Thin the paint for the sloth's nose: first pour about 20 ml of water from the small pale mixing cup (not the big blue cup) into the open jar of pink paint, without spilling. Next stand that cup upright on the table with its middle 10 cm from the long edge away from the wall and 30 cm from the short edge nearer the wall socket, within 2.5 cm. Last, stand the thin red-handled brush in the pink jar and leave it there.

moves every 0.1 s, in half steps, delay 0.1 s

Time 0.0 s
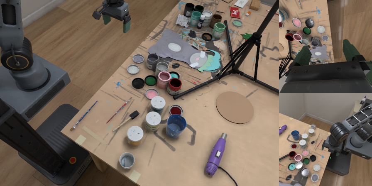C555 R481645437501600500415501552094e403578408

hold
R499502494499504502500
R500504483496512502500
R501510467494526505500
R498514450491542509500
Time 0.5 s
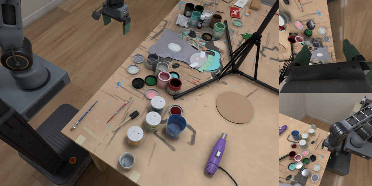C555 R481646434499600498419501558094e403578407

R498520430489558512500
R497524413487570515500
R498528401488580521500
R498530398490586525490
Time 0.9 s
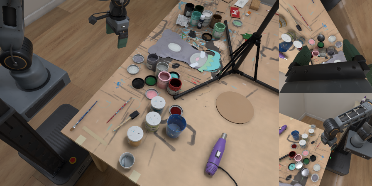C555 R481651418486599493454500589094e406579405

R498530398494586525500
R498528398499586526500
R498528401503588527500
R501528401506588526500
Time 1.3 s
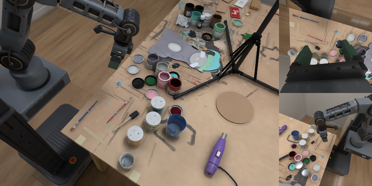C555 R480657395466594508520499598085e416583398

R503528402511586522500
R503528405515586520500
R506528404519588518500
R509530404521588515500
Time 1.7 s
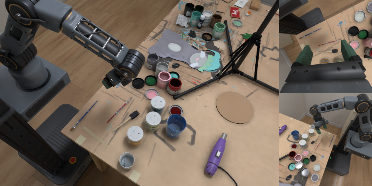C555 R481664373466585541577500563084e424589384

R510528402523586509500
R513528402524586504500
R515528398524588500500
R516528397524588497500
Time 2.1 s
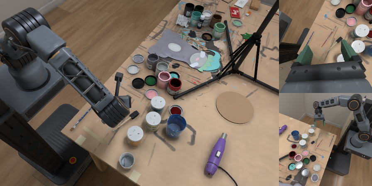C555 R484670351499573569600500501084e424597366

R516528397525584493500
R516532397522582489500
R514538403516574487500
R512544413511564488500
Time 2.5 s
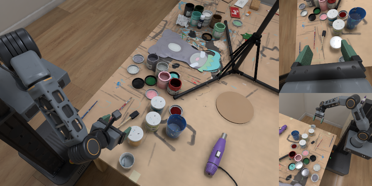C555 R487677327548558566581500441084e419603352

R511552425507552490500
R507556437506540492500
R505554450503530492500
R505546462502520494500
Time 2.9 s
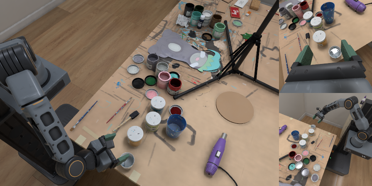C555 R489688311573549548555501416084e416609344

R504534476500512497500
R503524485498508499500
R503512492
hold
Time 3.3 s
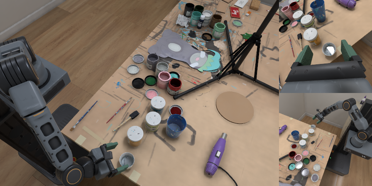C555 R489695306578547541547500412084e417615340

hold
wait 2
R500508500
R502516501
R506528502
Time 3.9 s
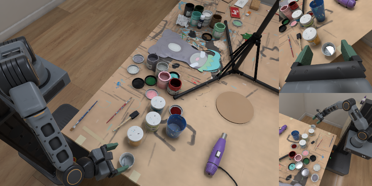C555 R490696306578547541547500412084e417616340

R509540501501500498500
R512548504
R515548506
R518546510
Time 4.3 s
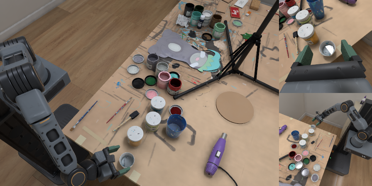C555 R491704306578546542547500412084e419622338

R519542508
R517536507
R514530508500502500474
R510522507
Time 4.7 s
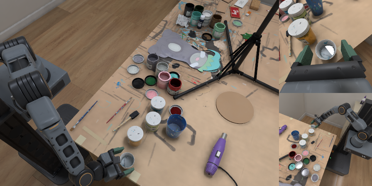C555 R495713308578546542547500412084e422630337

R508512503
hold
R500502500
hold
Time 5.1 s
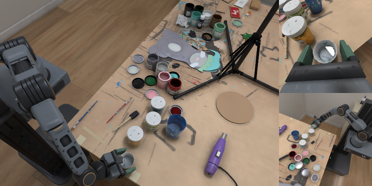C555 R497717309578546541546500411073e424632337

hold
hold
hold
R500500500499500502497
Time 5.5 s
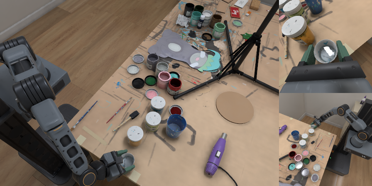C555 R497717309579546541546500411061e424632337

hold
hold
R500494500
R500484500
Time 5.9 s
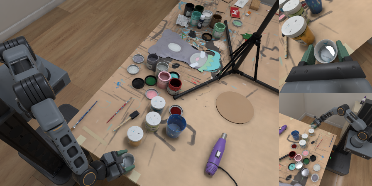C555 R497717309578547541546500411060e424632337

R500470500
R499458502
R499444502
R500436503
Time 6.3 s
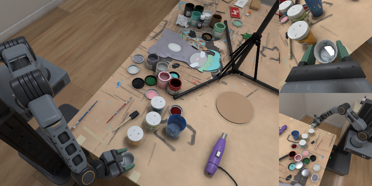C555 R497711309578547541546500411060e423627338

R503432509498498499500
R507434522
R511444537
R515458552501498498500
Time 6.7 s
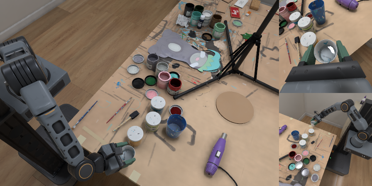C555 R498696311578547541547499412060e421616343

R519472567500496500500
R524482578500496500500
R525492586500496500500
R526498592
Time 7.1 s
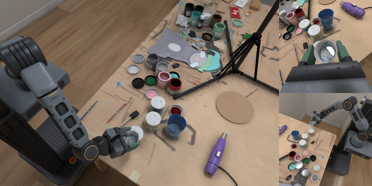C555 R502689326578547542548499412060e422607351

R525500593500496500500
R525498593
R527498594502496501500
R527500594502496501500
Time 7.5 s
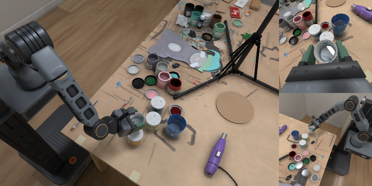C555 R508689346577547544550499414060e426602361

R526500592500496500500
R525500593500496500500
R525500593500496500500
R528500593500496500500
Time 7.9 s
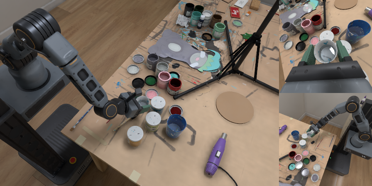C555 R514689367575547546553500415060e430599371

R528500593500496500500
R526500592500496500500
R524498585500496500500
R521498575
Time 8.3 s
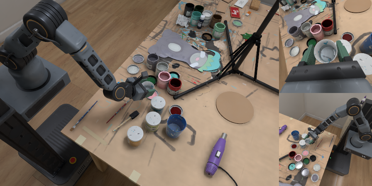C555 R520689388574547549555500417060e433598381

R518500561500498500500
R515500549
R509500533500498500500
R505500521
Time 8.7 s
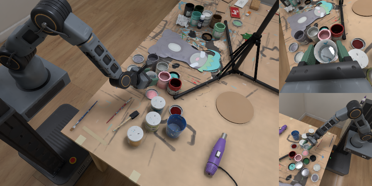C555 R524689403573547550556500417060e436598388

hold
hold
hold
R500498500
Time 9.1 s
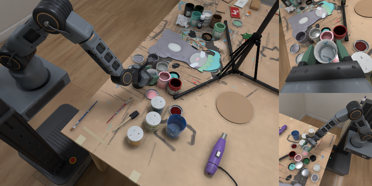C555 R525689405573547550557500418060e436599389

hold
R503502502498500503500
R508504506495500507500
R515508510491498513500
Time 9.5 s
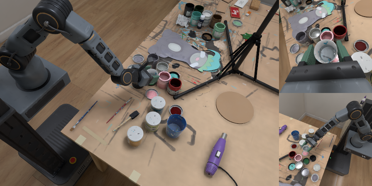C555 R525689406572548550557500418060e436599390

R521510515485500521500
R527512517482500526500
R531514519479500530500
R529514518479500530500
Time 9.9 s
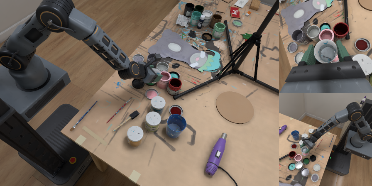C555 R529691409564563545558500418060e438600393

R527510517481500528500
R522510513482500526500
R516512509483502525500
R510510507484502523500
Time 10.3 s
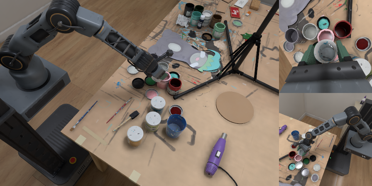C555 R535694412548581534558500418060e442605397

R508508506485500521500
R507508505486500520500
R505508503487500518500
R503506502490500515500
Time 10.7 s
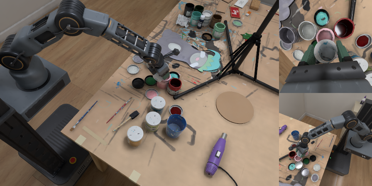C555 R537696414534591523557500418060e446610401

R502504501492500511500
R502502501494500508500
R500502500494500508500
R500502500494500508500
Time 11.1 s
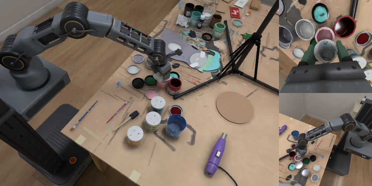C555 R538697414525595517557500418060e448614402

R502502501495500507500
R502502501495500507500
R500502500494500508500
R499502502494500508500
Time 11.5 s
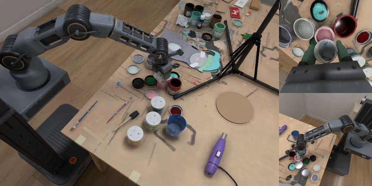C555 R538698414520597513557499418060e450617403

R502502501495500507500
R502502501495500507500
R500502500495500507500
R500502500495500507500
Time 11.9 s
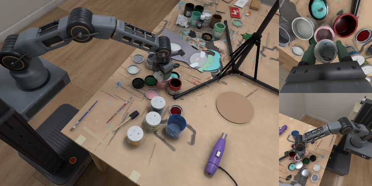C555 R538699414514599509557499418060e451621404

R500502500495500507500
hold
R502500501499500502500
hold
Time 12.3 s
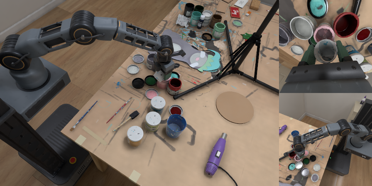C555 R538699414510599506557499418060e452624405

hold
hold
hold
hold
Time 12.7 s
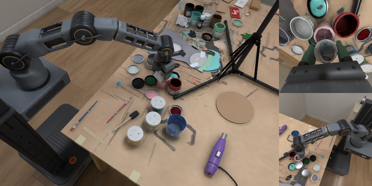C555 R538699414509599506557499418060e453624405

hold
hold
hold
hold
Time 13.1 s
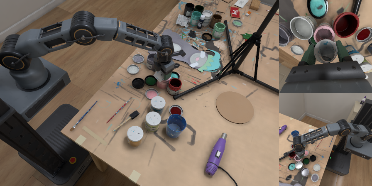C555 R538699414509599506557499418060e453624405

hold
R500498500502500497500
R498496499505500493500
R497494498509500487500
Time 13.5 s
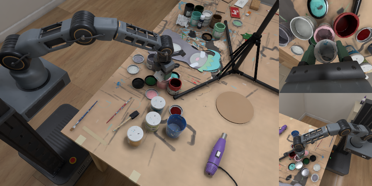C555 R538699414510599506557499418060e452623405

R496494499514500480500
R494492498518500474500
R493488495521500470500
R490484493523500467500
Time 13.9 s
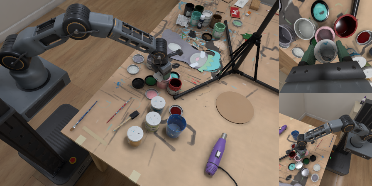C555 R538698414524596517557500418060e448614402

R489484495524500466500
R489484492522500469500
R490486490521500470500
R490486493522500469500
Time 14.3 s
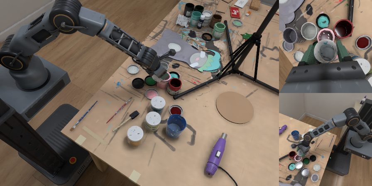C555 R535694413546582533557500418060e442605398

R489484495522500469500
R490482493522500469500
R490482493522500469500
R493484493518500471500
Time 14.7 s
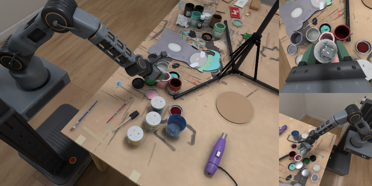C555 R533691411563563545557501418060e439601394

R496488495512500479500
R498494496508500489500
R498498499503500495500
hold
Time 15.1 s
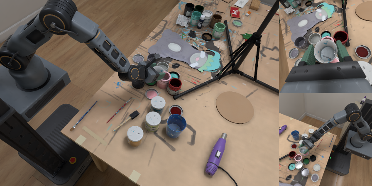C555 R532688410572547550557500418060e439602392

hold
hold
R491500499500494500500
R477502498500486500500
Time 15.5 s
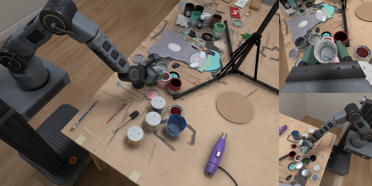C555 R532688410573547550557500418060e439602392

R457506495500474500500
R441514490500464500500
R420522488503452500500
R404526487503442500500
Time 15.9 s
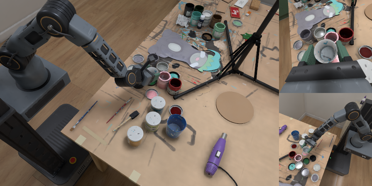C555 R523690408562547563571499430060e438601388

R394530484500436500500
R391536482500432500500
R390538479502432501500
R393538479502436501500
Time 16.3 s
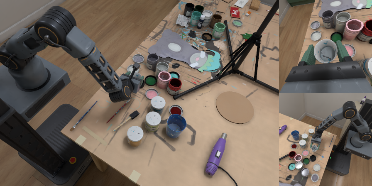C555 R500697405528546584595499469060e439605379

R403538481500442500500
R419542483500452500500
R440544488499464502500
R461544493499476502500
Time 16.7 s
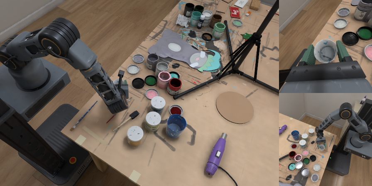C555 R480706400490546588599499511060e441611374

R481542496500486500500
R494536498
R498524499
R498516499
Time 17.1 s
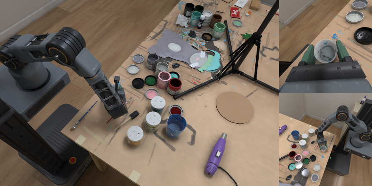C555 R474715399480546586597500523060e445618372

R500508500
R500504500
hold
hold
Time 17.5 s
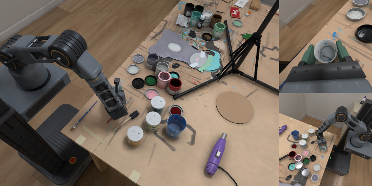C555 R474717399480546586597500523060e446619372

R500500500500500500524
hold
hold
hold
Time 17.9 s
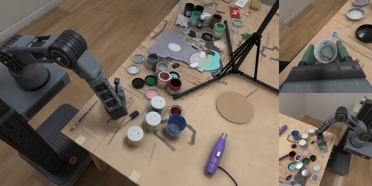C555 R474717399480546586597500523062e446619372

hold
hold
hold
hold
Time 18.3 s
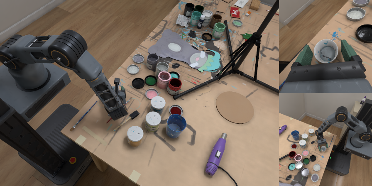C555 R474717399480546586597500523084e446619372

R500490500
R500478497497500500460
R500462493496498499460
R501452491494492498460
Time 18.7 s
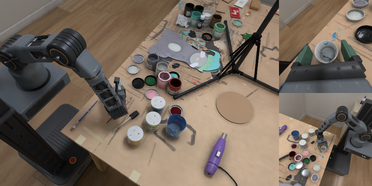C555 R474715398480547586597500523084e445617372

R501452484488478496500
R499460477480462493460
R497478469475442487462
R496496463471426482500
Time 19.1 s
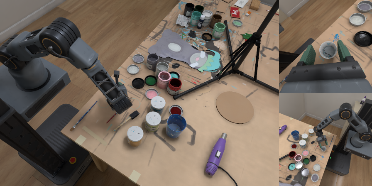C555 R474705395468556577592500538061e441609375

R499508460470418477500
R501512457473412469500
R504512456477410462500
R506510456484410460500
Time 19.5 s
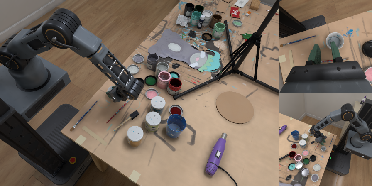C555 R474705386447577535554499584032e442607383

R509510460490410459500
R510512461498410457500
R512512465505410457500
R513512468510414461500
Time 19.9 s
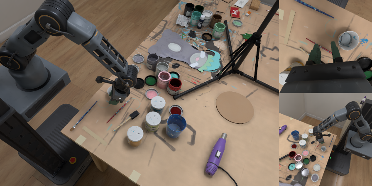C555 R476707377464593497489499599032e436599389

R510520475514422466500
R508530481517434473500
R507540490514452480500
R503544495511468488500
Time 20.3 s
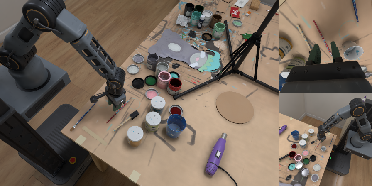C555 R479712371493600495435500576032e432595386

R501536498506480495500
R500522500502490497500
R499510502501496498500
R500504500
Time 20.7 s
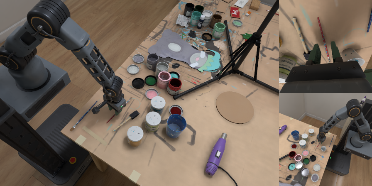C555 R479720370499600499423500563032e435598384

hold
hold
R499500502500500500486
R498504499
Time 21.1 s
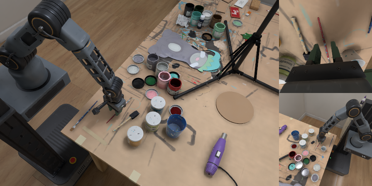C555 R479720370500600499422500563032e435599383

R500508497
R500510497
R500510497501498498500
R500508497
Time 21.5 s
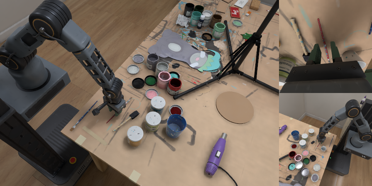C555 R479722370499600500422500563026e436600383

R498508496
R498510496
R500510497
R500510497
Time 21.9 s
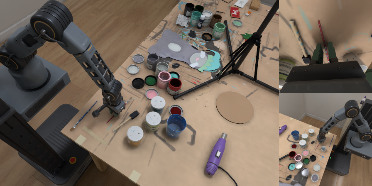C555 R479724369500600500422500562018e436601382

R500508497
R500506497500498500500
R500506497
R500504500
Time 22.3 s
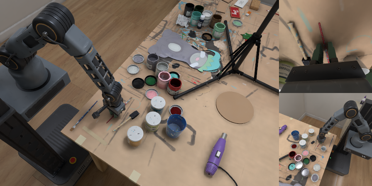C555 R479726369500600500421500562018e437602381

R500504500
R500504500
R500504500
R500504500
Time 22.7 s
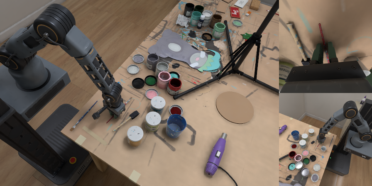C555 R479727368500600500421500561018e438603381

R499506502
R500500500
hold
hold
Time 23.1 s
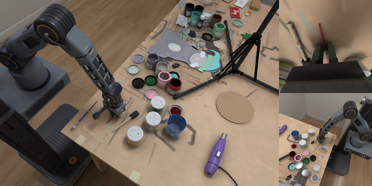C555 R479727368500600500421500561018e438603381

hold
hold
hold
R499500502
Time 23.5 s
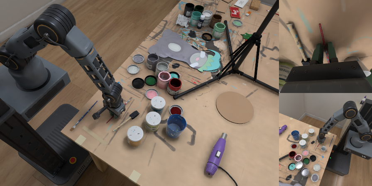C555 R479727368500600500421500561018e438603381

R499500502500500500482
hold
hold
hold
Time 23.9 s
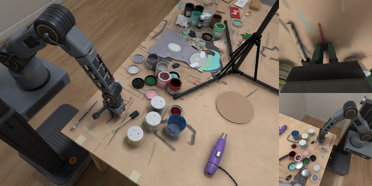C555 R479727369500600500421500561018e438603381

hold
hold
hold
hold
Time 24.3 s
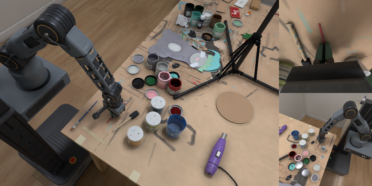C555 R479727369500600500421500561005e438603381

R500492500
R500482500498500503500
R502466501495500504500
R505450503491498506500
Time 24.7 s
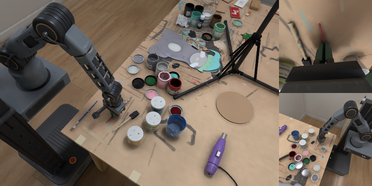C555 R478725369499600499421500561005e437602382

R510434507488492511500
R518420513482486515500
R531412519476478517500
R543408525467470519500
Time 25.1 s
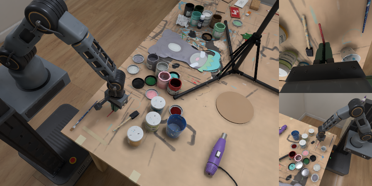C555 R481711370493599489418500557005e432595387

R557410530462464520500
R571412535459460517500
R584422537457458516500
R592432540455456512500
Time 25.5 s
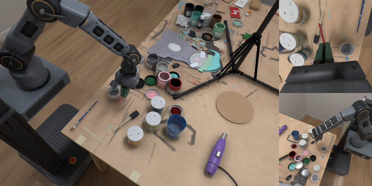C555 R493690377486591460406501534005e432594398

R600442543454456510500
R604452546455458505500
R609466549456460501500
R612476553458460497500
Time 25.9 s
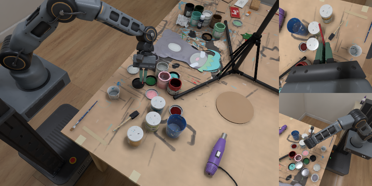C555 R514676386498571429400500503005e440603409

R608482555462462495500
R599488554466466493500
R584494547471472492500
R567496540476476493500
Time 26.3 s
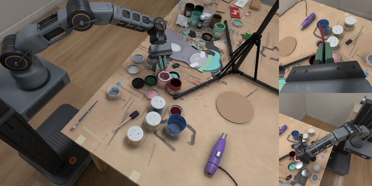C555 R536671398521547414403500476005e449621419

R547498528483482496500
R530502516491490496500
R516502509496494499500
R505502503
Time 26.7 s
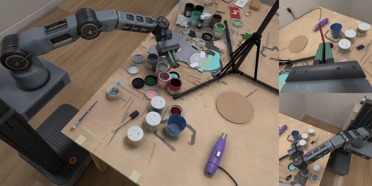C555 R547670405533535412406500465005e452634423

hold
hold
R500506500
R500514500503500500500
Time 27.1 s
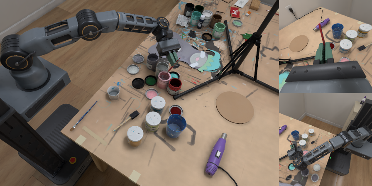C555 R548671405534534412407500464005e452634423

R499526502504500501500
R499536502506500502500
R499546502508500503500
R499552502508500503500
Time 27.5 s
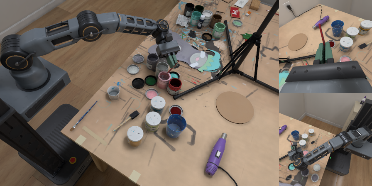C555 R548676405534537413407500464005e452636423

R500548500508500503500
R500544500509500504500
R500538500510500502500
R500536500510500502500
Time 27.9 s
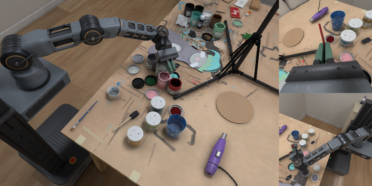C555 R548686406533543416407500464005e453641423

R500532500509500504500
R500528500508500503500
R500526500508500503500
R500522500506500502500
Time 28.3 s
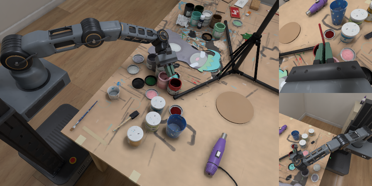C555 R548694406532550419407500464005e454644422

R500514500504500501500
R500508500
R500504500502500501500
hold
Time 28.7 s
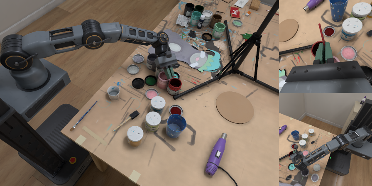C555 R548697406531553421407501464005e454645422

hold
R500500500500500500519
hold
hold
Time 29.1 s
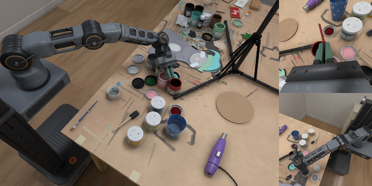C555 R548698406531553421407501464005e454646422

hold
hold
hold
R499500502500500500540
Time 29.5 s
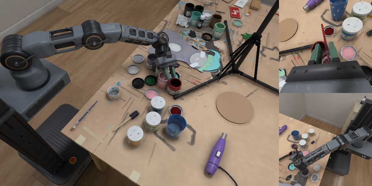C555 R548698406531553421407501464024e454646422

R497496508500500500540
R495490514500500500540
R491478523499500502540
R488464528499500502540
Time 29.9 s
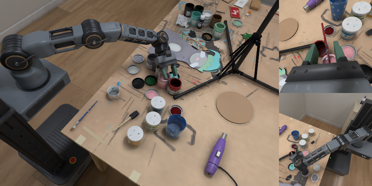C555 R547697407531553421407501464051e454645423

R487444532500500500534
R488428531
R491424523
R494432515
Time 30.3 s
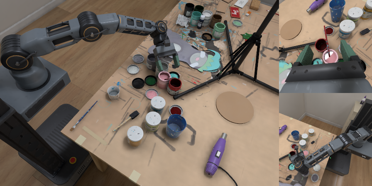C555 R544685414531553421407500464085e452636425

R496450509
R498468506
R499484504
hold
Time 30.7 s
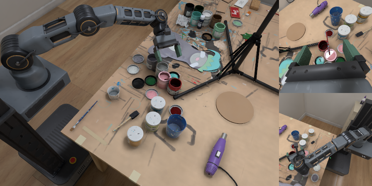C555 R543673416531553421407500464094e450631426

hold
hold
hold
hold
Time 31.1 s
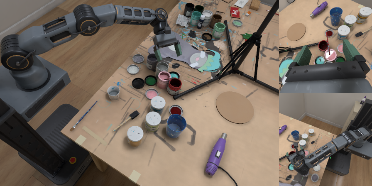C555 R543673417531553421407500464094e450631426

hold
hold
hold
hold
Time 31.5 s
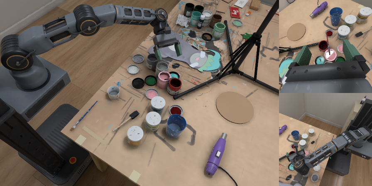C555 R543673417531553421407500464094e450631426

hold
hold
hold
hold
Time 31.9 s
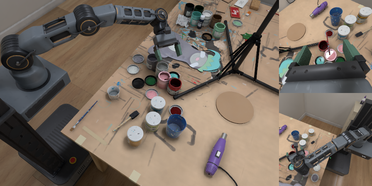C555 R543673417531553421407500464094e450631426

hold
hold
hold
hold
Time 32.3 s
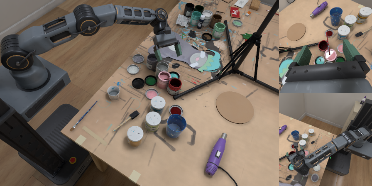C555 R543673417531553421407500464094e450631426

done
